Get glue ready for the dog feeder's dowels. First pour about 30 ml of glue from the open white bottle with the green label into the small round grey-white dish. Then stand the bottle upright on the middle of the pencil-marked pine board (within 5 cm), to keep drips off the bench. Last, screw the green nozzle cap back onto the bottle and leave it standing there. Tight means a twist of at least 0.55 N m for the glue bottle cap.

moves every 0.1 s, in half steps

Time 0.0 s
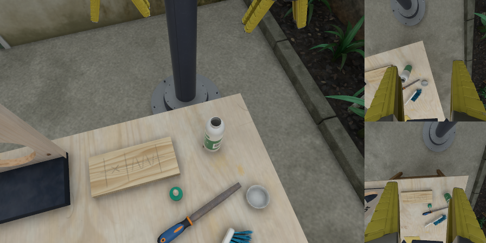C563 R456616387500600500600500509110e370566397 L557621378500600500600500509110e637571411

R500500500500500500465 L500500500500500500490
R500502494498506499500 L496506499500498504500
R503506486498514499500 L492514499500496513500
R505512476497522497500 L486524497498494523500
R506518466496532494500 L482532496496490533500
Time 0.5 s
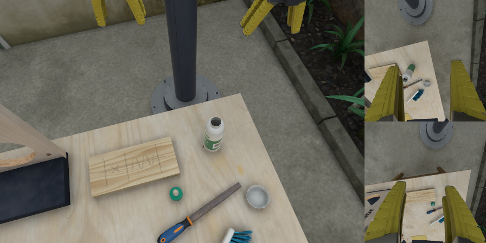C563 R456618384502600498600498497078e371567396 L555625378489599499599511512101e639576412

R505522457492540493500 L479538494498484540500
R507524452492544493500 L477542494499480542500
R509526448492548493500 L476544491500478545500
R509528446492548493500 L476542489503476544500
R511528447491548490500 L476542489506474543500
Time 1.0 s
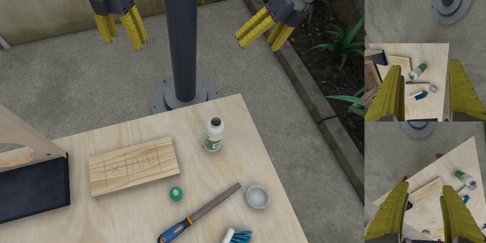C563 R459625370506599490589490456075e371575394 L549636375453588495583546531100e648591424

R511528448491548490500 L476542489507472543500
R511528448492548488500e508546490 L479542488510470542500
R513530447492546488500 L482540485511468540500
R511534447492546488500 L480538484511468538500
R513534447492546488500 L482540485511468538500
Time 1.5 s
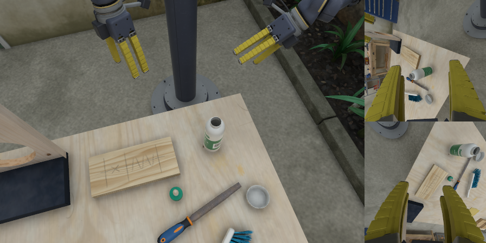C563 R462633356509598480560478423075e374587392 L543647372428568486551566556100e652602434

R513534447492546486500 L482540485511468538500
R513534447493546485500 L483538483512468536500
R515536448493546485500 L484538481513466535500
R516538446491546484500 L485538482513466535500
R518538447491546484500e523560496 L485538482514466537500
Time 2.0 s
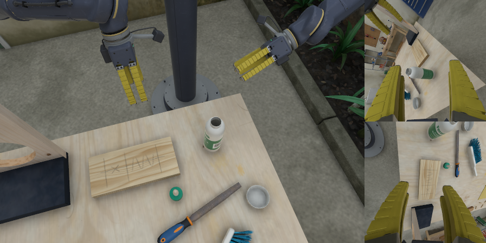C563 R465643341512595470519468407075e378599390 L538657367416545469509568573100e652611440

R518538447492546482500 L484538481515466535500
R518540447494546481500e523548496 L486536480513466535500
R518542445492544480500e521530495 L486536480513466535500
R520544446492544480500e519520494 L489536479513464535500
R522544446493544478500e519516494 L489536477513464533500
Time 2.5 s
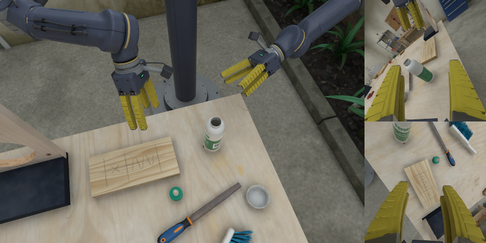C563 R470653328513591461478464409075e385610388 L535665362417525450470555578100e649627444

R522544446492542476500e522516493 L491534479513464533500
R522546446492542476500e524518494 L491534479511464534500
R524550447493542474500e528524493 L491534479511464534500e456598537
R526550448493540474500e531534497 L491534478511464534500
R524552447493540474500e534536495 L491532478511464534500
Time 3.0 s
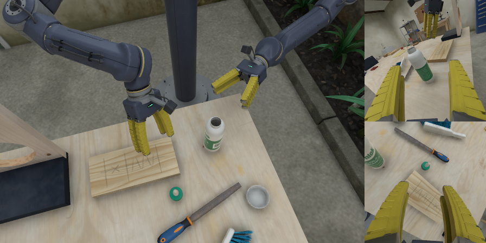C563 R477667312516585449434471431075e392616386 L532675356434507425430528565100e639650451

R526554448493540472500e536532496 L491530478511462534500
R528554447494540470500e540530496 L493530478510464531500
R528554447494538470500e544536497 L494528481509466527500
R530556449494536470500e547540500 L495524483507472522500
R527552455493532472500e546538502 L496518488505478517500
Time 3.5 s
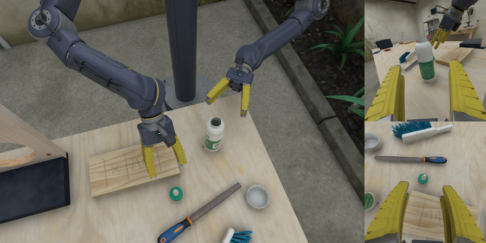C563 R483681299517579441410488458075e404625385 L531682351455501411411505545100e623670458

R522544463494526476500e540530502 L496510492504488512500
R519532473496520482500e530518498 L499504497502494505500
R513520483498512489500e520508499
Re507502498
R501500498
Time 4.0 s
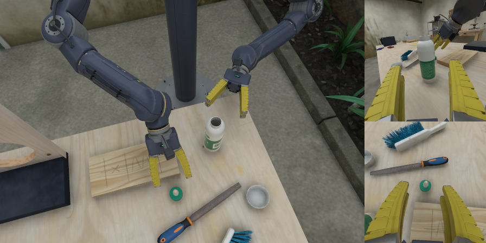C563 R487688293518575436404500473075e411629385 L531683350461500408408500539100e619673460

hold
R500500500498500499490 L498500499500500500488
R502506494 L495500492
R504518484500500500486 L489498479500500500483
R507530475 L484496462
R507538470500500500483 L478494451500500500482
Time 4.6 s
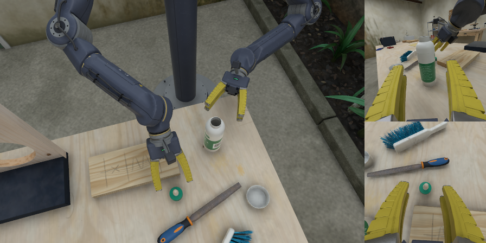C563 R488692290518574436404500473071e415631385 L529683346461500408408500539086e617674456

R507542470 L473492445
R507542470 L473494441
R506538477 L477496447
R506532485 L482498457
R501522492 L486498469
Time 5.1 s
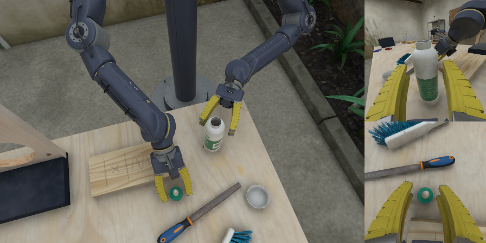C563 R489701284519575436404501473059e426635386 L522681332461500408408500539079e609675444

R500516494 L489500479
R500510496 L494500487
hold
L500500500
R500500500499500502460 L500500500500500500460
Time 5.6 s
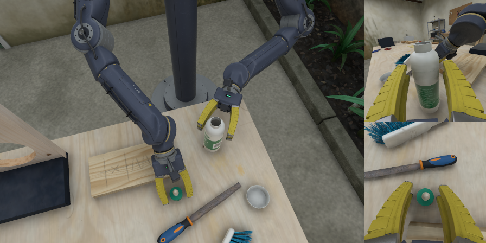C563 R490704282519574436404500473059e428636386 L520681328461500408408500539079e607675441

R500500500499500502460 L500500500500500500460
R500500500500500500460 L500500500500500500460
hold
R500500500500500500460
R500500500500500500460 L500500500500500500460
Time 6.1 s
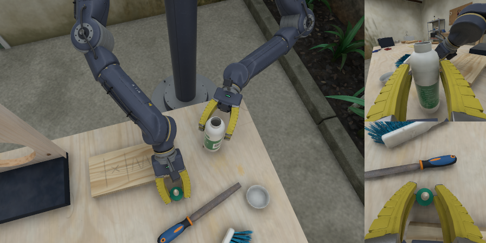C563 R490704282518574436404500473041e429636386 L520681328461500408408500539068e607675441

R500502500500500500490 L500500500500500500460
R500502500500500500490 L500500500500500500490
R500504500500500500490 L500500500500502500490
R500504500500500500490 L500500500500502500490
R500504500500500500490 L500500500500500500490
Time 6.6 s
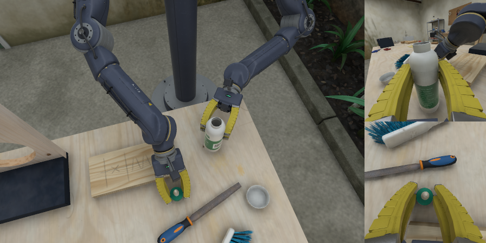C563 R490704282518574436404500473038e428636386 L520681328460500408408500540058e608675441

L501500498500498500490
hold
hold
hold
hold
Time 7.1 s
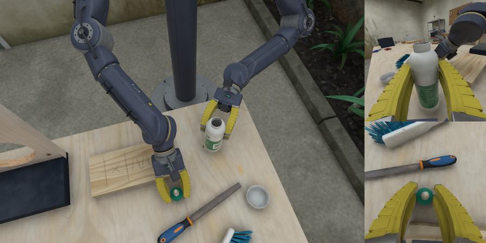C563 R490704282518574436404500473038e428636386 L521681328461500408408500539058e607675441

hold
hold
R499492502 L501488498
R498476506 L504476495502500501500
R494456511 L511468483505500504500
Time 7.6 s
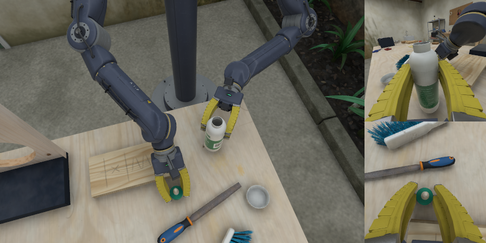C563 R489701283518574435404500473037e426635386 L521678327461501408408499539058e609674439

R488442515500498500500 L521466467508498507500
R479430522501494498500 L533470446515496512500
R469418531502492501500 L543476431520494516500
R457412535502488501500 L550486418523494519500
R451410540502486501500 L550492416525494520500
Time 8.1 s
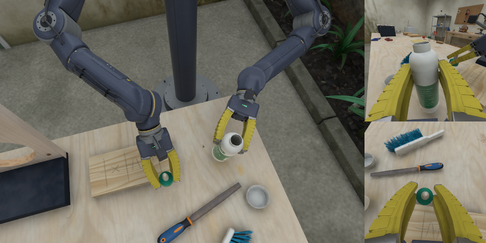C563 R481680291522574436406499467037e407626385 L531672310464510407408480534058e613664428

R444410543503484499500e400440512 L546496427527494520500
R444408543503484499500e403436515 L539500442530496524500
R441408544503484499500 L527506461531496524500
R444408543502484501500 L518508475533498527500
R442406542500482500500 L509512486533500527500
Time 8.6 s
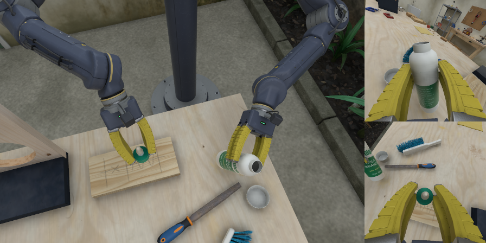C563 R467656303531574440411499454037e382610390 L539674298462527412415451522058e618650416

R444408543502484501500 L510516489533500527500
R446416542503486499500 L508520490533500527500
R453422536503486499500 L510524491535500528500
R462440528503488499500 L510526489535500528500
R473456520500492500500 L511528487533500527500
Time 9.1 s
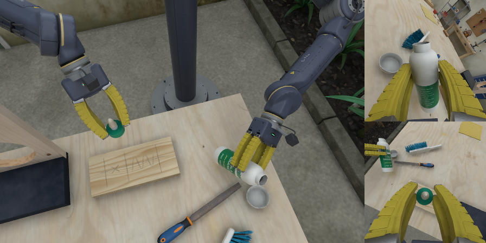C563 R454636312538574445417500444037e366598398 L541680295452541422431427503058e621637408

R488476510500496500500 L511528487531500526500
L510524489528500523500
R500498500 L510520491522500517500
L509514493515500510500
L506506496509500505500
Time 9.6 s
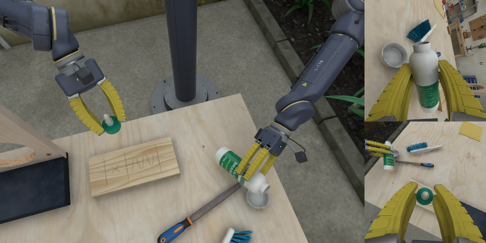C563 R453634313538574445418500443037e364596399 L544686293445547431444418488058e620621398

hold
L499500502502500501500
hold
hold
hold
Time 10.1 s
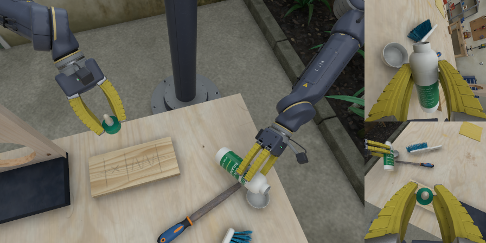C563 R453634313538574445418500443037e364596399 L544686293445547431445418488058e619619397

hold
L500498500
hold
L498498499501500503500
hold
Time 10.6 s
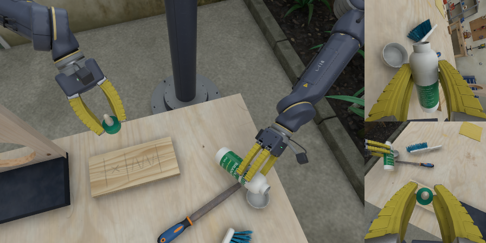C563 R453634313538574445418500443037e364596399 L544686292445547431445417487058e619618397

L499500502
L499506504505500504500
L499510504510500508500
L497514501515500512500
L499516502516500514500
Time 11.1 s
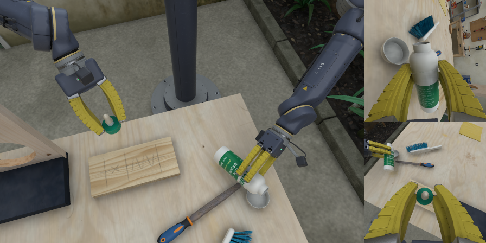C563 R453634313538574445418500443037e364596399 L543689293441548435451415481058e617613393

L500512500520500516500
L502508501523500517500
L503500499523500517500
L501496498520500516500e473476480
L501494498515500512500e486490491
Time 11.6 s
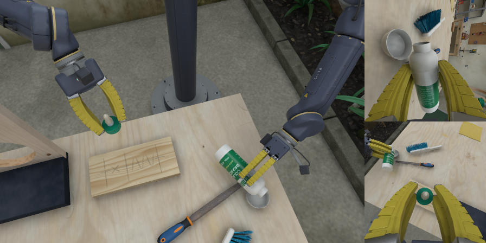C563 R453634313538574445418500443037e364596399 L544690293434550444464413465058e607601384

L500494500512500509500e491494495
Le495496496
hold
hold
hold
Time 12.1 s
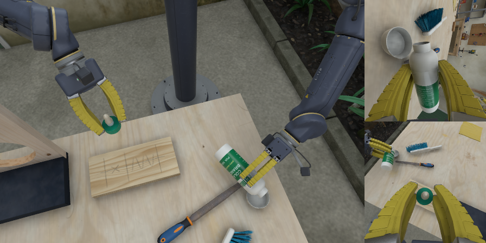C563 R453634313538574445418500443037e364596399 L544689293433550446466414462058e606600384

L502498501501500503500
L503494499506500507500
L503492499511500510500
L501492498
hold
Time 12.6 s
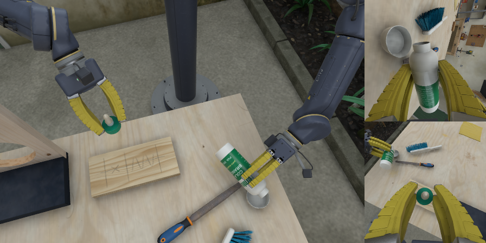C563 R453634313538574445418500443037e364596399 L544688292430549448471414458058e604599383

hold
hold
hold
L500496500507500505500e496500499
L503492499511500510500e493500495
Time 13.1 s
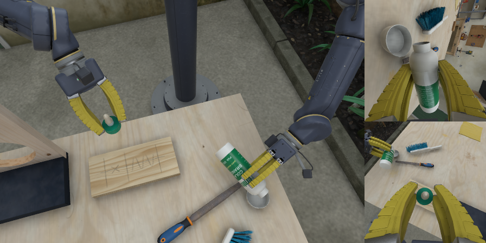C563 R453634313538574445418500443037e364596399 L544687292429549449472415456058e604599383

L503492499510500508500e493498495
hold
hold
hold
hold
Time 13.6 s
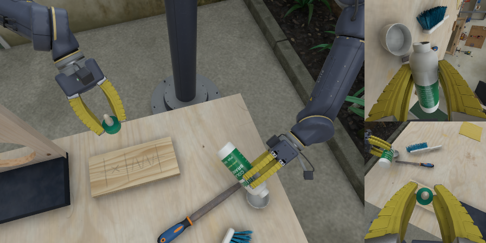C563 R453634313538574445418500443037e364596399 L545687292428549451474415453058e604599382

hold
hold
hold
hold
hold
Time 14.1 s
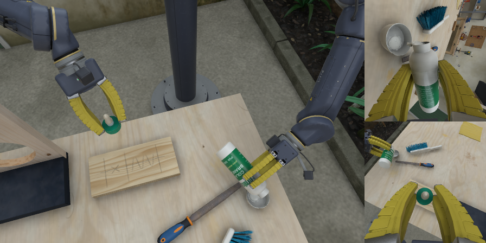C563 R453634313538574445418500443037e364596399 L545687292428549451474415453058e604599382

hold
hold
hold
hold
hold
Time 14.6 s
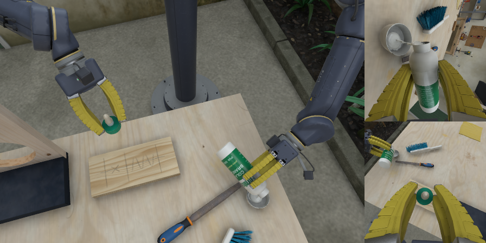C563 R453634313538574445418500443037e364596399 L545687292428549451474415453058e604599382

hold
hold
hold
hold
hold
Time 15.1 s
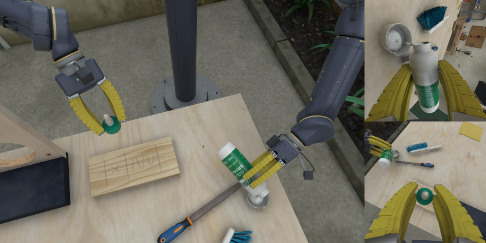C563 R453634313538574445418500443037e364596399 L545687292428549451474415453058e604599382

hold
hold
hold
hold
hold
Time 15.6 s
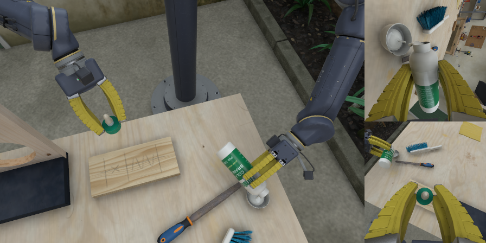C563 R453634313538574445418500443037e364596399 L545687292428549451474415453058e604599382

hold
hold
hold
hold
hold
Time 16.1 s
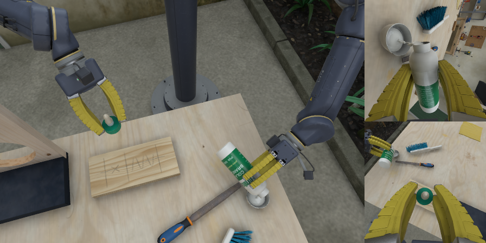C563 R453634313538574445418500443037e364596399 L545687292428549451474415453058e604599382

hold
hold
hold
hold
hold
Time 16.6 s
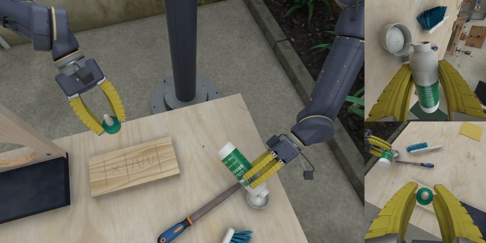C563 R453634313538574445418500443037e364596399 L545687292428549451474415453058e604599382

hold
hold
hold
hold
hold
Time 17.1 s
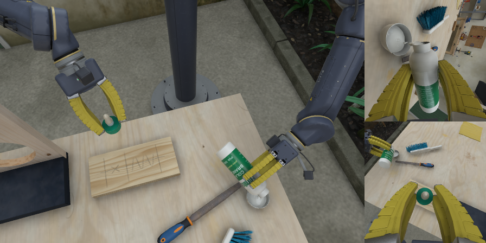C563 R453634313538574445418500443037e364596399 L545687292428549451474415453058e604599382

hold
hold
hold
hold
L500500500498500499500
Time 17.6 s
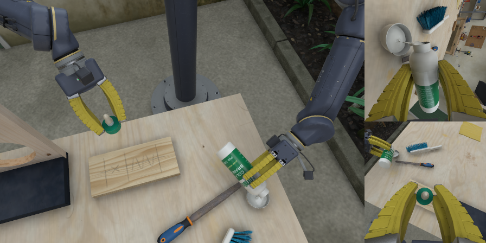C563 R453634313538574445418500443037e364596399 L545687292428549451474415453058e604599382

L499504502493500495500
L497510503487500489500e524520515
L496514505480500484500e535534526
L499514504475500480500e539544532
L499510504474500478500e539546534
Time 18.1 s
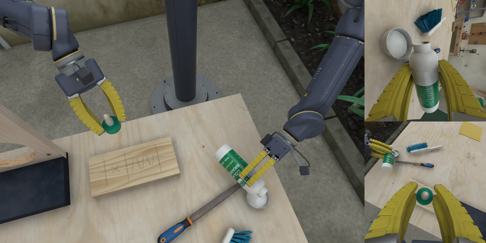C563 R453634313538574445418500443037e364596399 L544690293434550444464413465058e610605387

L499502504472500477500
L499490502472500477500
L502482501472500477500
L500478500477500481500
L502480501483500487500
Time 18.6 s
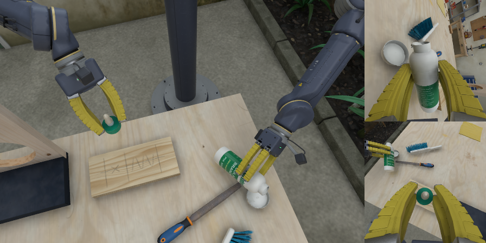C563 R453634313538574445418500443037e364596399 L544687293445548431444418487058e618617396

L500488500491500495500
hold
hold
L500500500500500500500
hold
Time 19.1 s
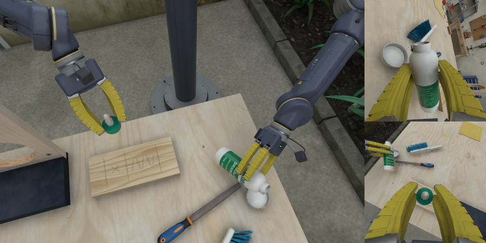C563 R453634313538574445418500443037e364596399 L544686293446547430443419489058e620619398

hold
hold
hold
hold
hold
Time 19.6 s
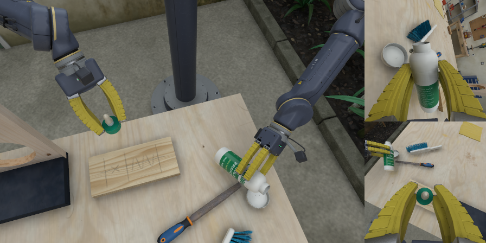C563 R453634313538574445418500443037e364596399 L544686293446547430443419489058e620619398

hold
hold
hold
hold
hold
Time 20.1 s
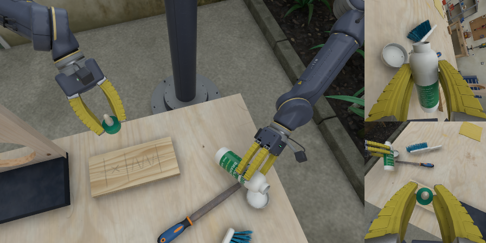C563 R453634313538574445418500443037e364596399 L544686293446547430443419489058e620619398

hold
hold
hold
hold
hold
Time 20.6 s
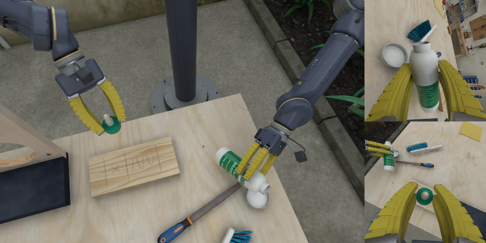C563 R453634313538574445418500443037e364596399 L544686293446547430443419489058e620619398

hold
hold
hold
hold
hold
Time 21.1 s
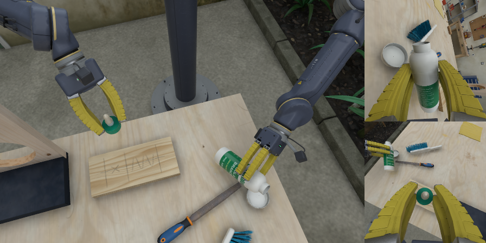C563 R453634313538574445418500443037e364596399 L544686293446547430443419489058e620619398

L499498502500500500500
L496494505495500496500
L493486508487500489500
L490478511481500482500
L488474515474500478500
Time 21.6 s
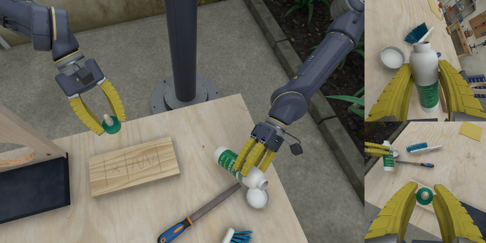C563 R453634313538574445418500443037e364596399 L542683295451545425435424498058e621624401

L485470518469500476500
L480468518464502472500
L465468515463504473500
L448470513462506475500
L427470513462508475500
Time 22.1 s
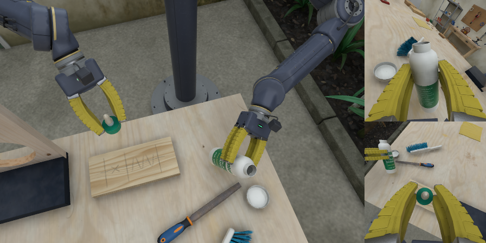C563 R453634313538574445418500443037e364596399 L533675299457530414418447522058e620638408

L407470515462510475500
L391472513463514478500
L383474510463516480500
L381474511465516480500
L380478513468516482500
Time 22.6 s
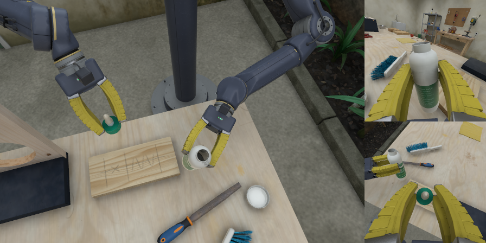C563 R453634313538574445418500443037e364596399 L506668302451511413414474545058e603651405

L382484514474516484500
L380492513480514486500
L377498514485512490500
R500502500 L380504513490512492500
R501514492 L386508513491512495500
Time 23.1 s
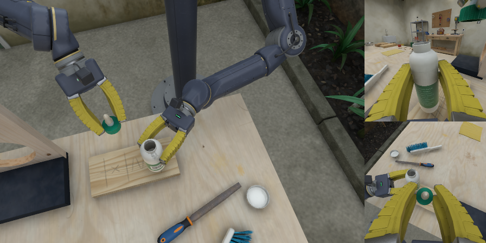C563 R453634313538574445418500443037e364596399 L471666305441501419420494559058e582657398

R502528484 L393510512491512495500
R502542477 L411518510496510494500
R502548477 L433524507498506495500
R502548482 L457528506497504497500
R502542488e510518497 L477528504
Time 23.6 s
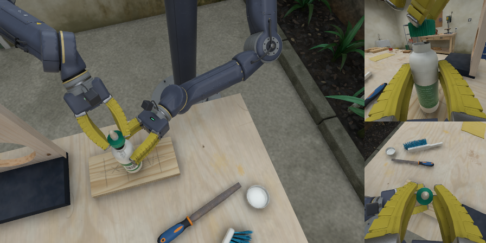C563 R454646307538575445418500443037e367602398 L452672308436500423423500564058e564661397

R501530492 L493522502
R499518497 L500512500
R498510499 L503506499
hold
R500500500
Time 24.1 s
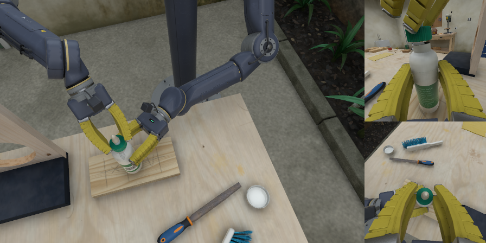C563 R454649306538574445418500443037e368605397 L451674308436500424424500564058e562663398

hold
hold
hold
hold
hold
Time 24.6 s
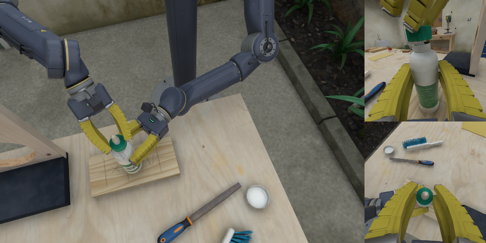C563 R454649307538574445418500443037e368604397 L451674308436500424424500564058e562663398

R496504499
R494506498
R494506498
R498504499
R500506500
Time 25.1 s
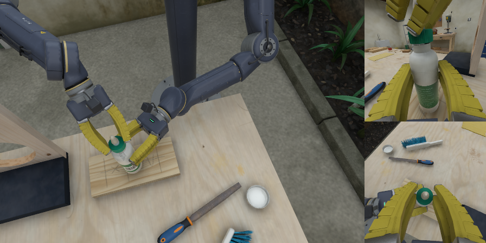C563 R453651306538574445418500443037e367605398 L451674308436500424424500564058e562663398

R500508500
R500508500
hold
R501502498
hold
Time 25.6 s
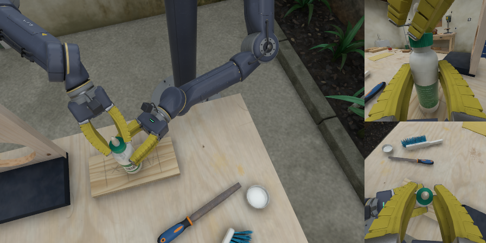C563 R453652306538574445418500443037e368606398 L451674308436500424424500564058e562663398

hold
hold
hold
R500504500
R500508500
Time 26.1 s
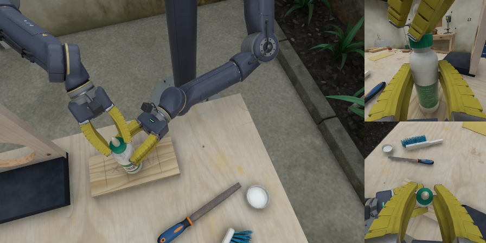C563 R453652306538574445418500443037e368606398 L451674308436500424424500564058e562663398

R500508500
R500508500500500500524
hold
hold
hold
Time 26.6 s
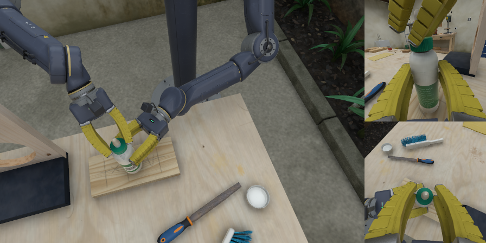C563 R453654306538574445418500443046e368607398 L451674308436500424424500564058e562663398

hold
hold
R500500500502498501500
R499502502508498507500
R499504502519496513500
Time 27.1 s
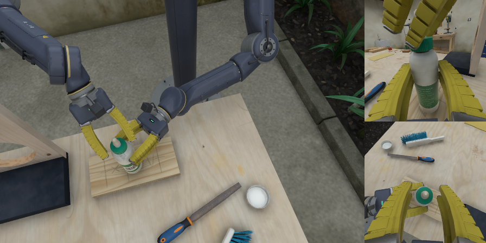C563 R453654307536578449418500442062e368606397 L451674308436500424424500564058e562663398

R499506502528494521500
R499510504535490528500
R498512506538482535500
R496512505541474539500
R499510504537462537500
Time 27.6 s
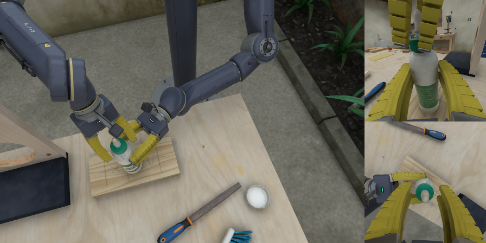C563 R452657307517597482430499429062e385592386 L451674308436500424424500564058e562663398

R499508504528450534497
R497508503519436528500
R497506501513424522500
R500504500507416515496
R500504500503410510500
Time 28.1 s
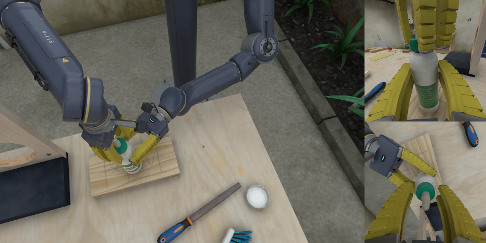C563 R452659308501600500489500401059e404584379 L451674308436500424424500564058e562663399

R500502500500406504500
R500502500500404500500
R500500500500404500500
R498500499500406500500
R500500500500412500500
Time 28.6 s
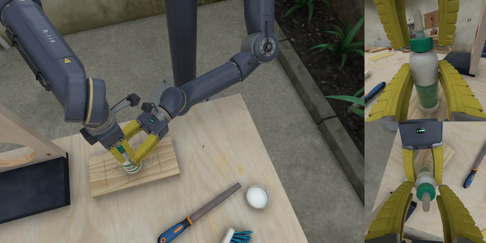C563 R451659308500600500570500428059e405582379 L451674308436500424424500564058e562663399

R500500500500422500500
R500500500500440500500
R500500500500458500460
R500500500500476500460
R500500500500492500460
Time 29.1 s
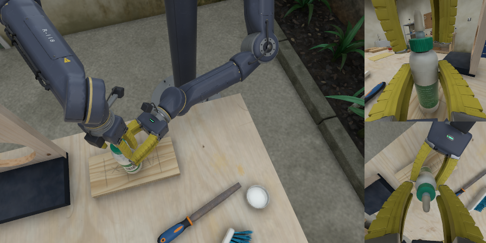C563 R451659308500600500593500463059e405580379 L451674308436500424424500564058e562663398

hold
hold
R500500500500500500460
R500500500500500500460
R498500499500500500466
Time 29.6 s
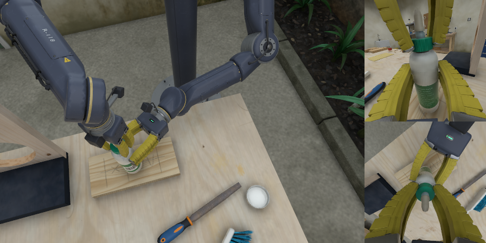C563 R452659308500600500593500463032e406580379 L451674308435500424424500565058e562663398

R498502499
hold
hold
hold
R498504499500520500500
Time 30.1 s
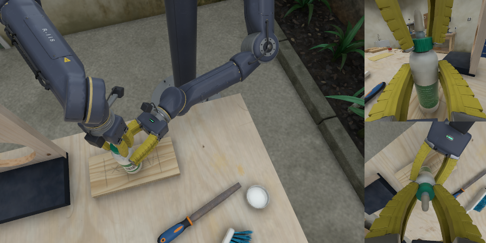C563 R452659308500600500592500462031e406580379 L451674308435500424424500565058e562663398

R498504499500540500500
R498506499500548500500
R498506499500552500500
R497506501500570500500
R497506501500588500500
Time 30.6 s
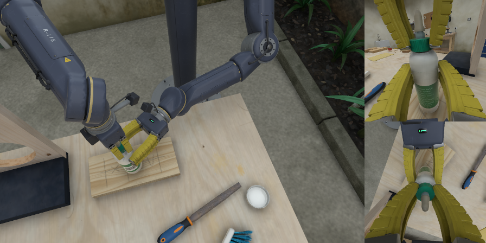C563 R452659308500600500560500420031e405581379 L451674308435500424424500565058e562663398

R498506499500596500500
R498506499502596501500
R497506501500596500500
R497506501500598500500e491518501
R497506501501598498500
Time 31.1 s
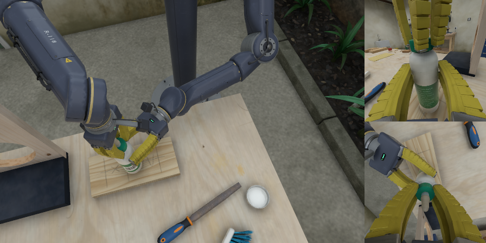C563 R452659308500600500476500403031e405583379 L451674308435500424424500565058e562663398

R498508499501598498500
R497508501500598500500
R497508501500598500500
R497508501500598500500
R497508501500598500500
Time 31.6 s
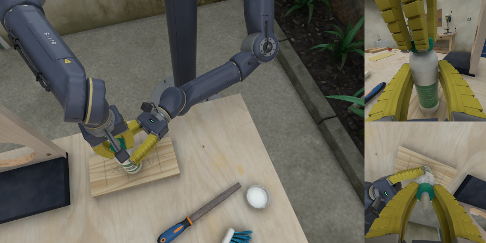C563 R452659308500600500409500458031e404586379 L451674308435500424424500565058e562663398

R499508502500598500500
R499508502500598500500
R499508502500596500500
R499508502500598500500
R499508502500598500500
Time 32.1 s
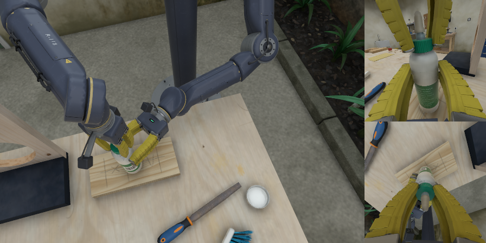C563 R452659308500600499410500544031e403589379 L451674308435500424424500565058e562663399

R499508502500598500500
R499510502500596500500
R499510502501596498500
R500510500503598499500
R499510502502594501500e500526500
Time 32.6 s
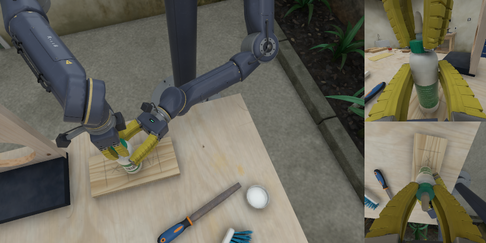C563 R452659308500600500469500595031e403592379 L451674308435500424424500565058e562663398

R499510502500576500500
R499510502500556500500
R500510500500546500500
R500510500500546500500
R498510499500546500500
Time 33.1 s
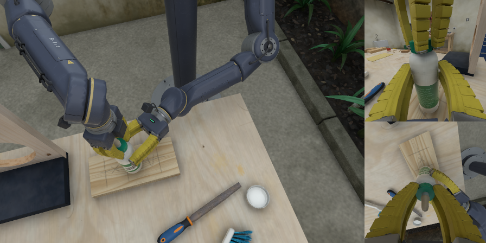C563 R452659308500600499520501598031e403595379 L451674308434500425425500566058e562663398

R498510499500548500500
R498510499500550500500
R498510499500550500500
R498510499500550500500
R498510499500548500500 L501502498500494500490
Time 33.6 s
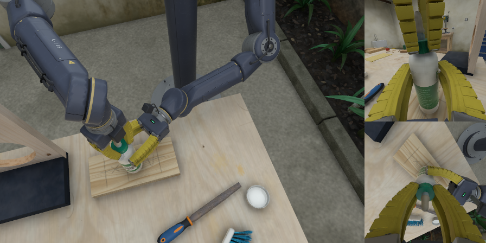C563 R452659308500600499557500582031e403597379 L451674308433500426426500567058e563662398

R496510499500536500500 L502502501500492500490
L502502501499492502490
L504502501499492502490
L502502501502490501490
L502502501
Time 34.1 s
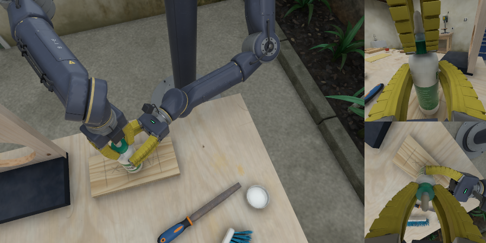C563 R452659308500600499564500577031e403597379 L451674308433500426426500567058e563662398

hold
hold
hold
hold
hold
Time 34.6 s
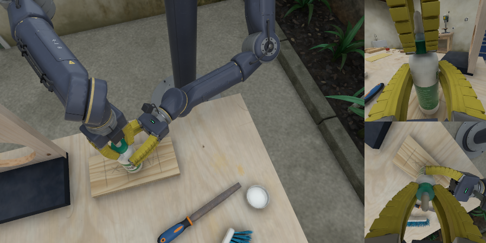C563 R452659308500600500564500577031e403597379 L451674308433500426426500567058e563662398

hold
hold
hold
R496510499500508500532
hold
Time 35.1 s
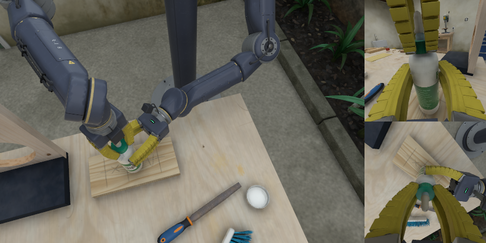C563 R452659308500600500564500577031e403597379 L451674308433500426426500567058e563662398

hold
L502502501499494502490
L499502502500498500490
L500502500500498500490
L500502500502500501490
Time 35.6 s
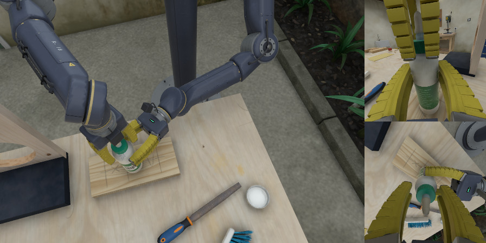C563 R451661308500600500566500575063e403598380 L451674308435499424424500565057e562663399

R500488500
R500470500
R500450500
R499440502 L500502500501500498536
R498428510 L500504500
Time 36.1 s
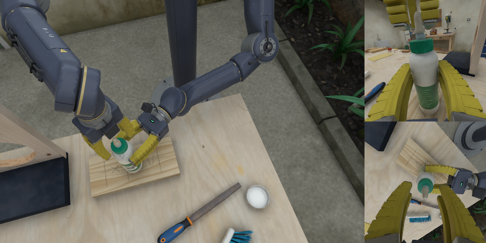C563 R452649309500600499567500575063e402592379 L451674308435500424424500565057e562663398

R497422520
R496422528
R496432533
R496446533
R498458529
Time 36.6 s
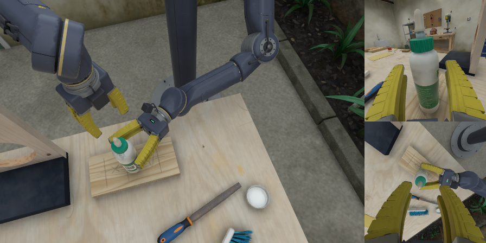C563 R451631316500600499567501575063e395581382 L451675308435500424424500565092e562663398

R498474518 L504498506
L513496516
R502500501502500501500 L524496528
L531494537
L538492546
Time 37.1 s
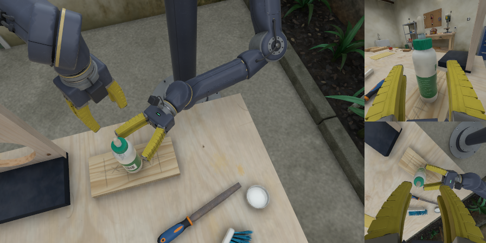C563 R451629318500600500567500575063e394579382 L457674314435501424424500565092e569663400

L546488553
L546488555
L541490549499500502500
L532494540
L524494528
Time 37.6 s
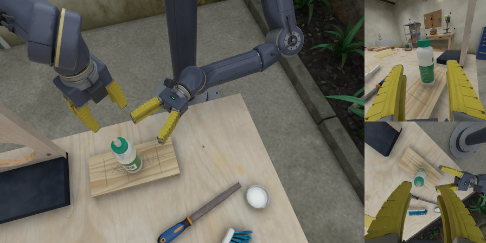C563 R451629318500600500567500575063e394579382 L468671327435500424424500565092e584664406

L515496518
L505498508
hold
hold
hold
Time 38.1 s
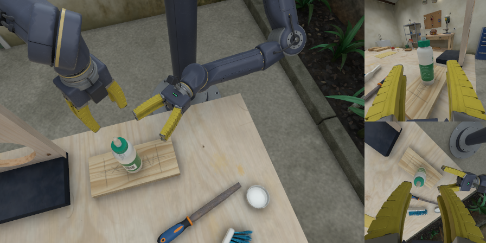C563 R450629318500600500567500575063e394579382 L469671329435500424424500565092e587664407

hold
hold
hold
hold
hold
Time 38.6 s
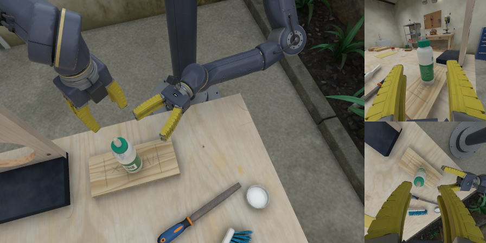C563 R451629318500600500567500575063e394579382 L469671329435500424424500565092e587664407

hold
hold
hold
hold
hold
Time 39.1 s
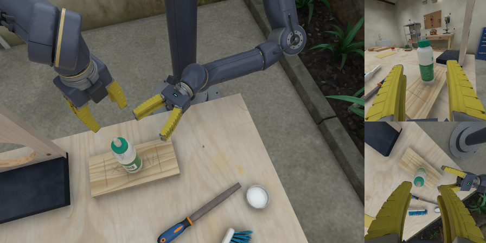C563 R451629318500600500567500575063e394579382 L469671329435500424424500565092e587664407

done
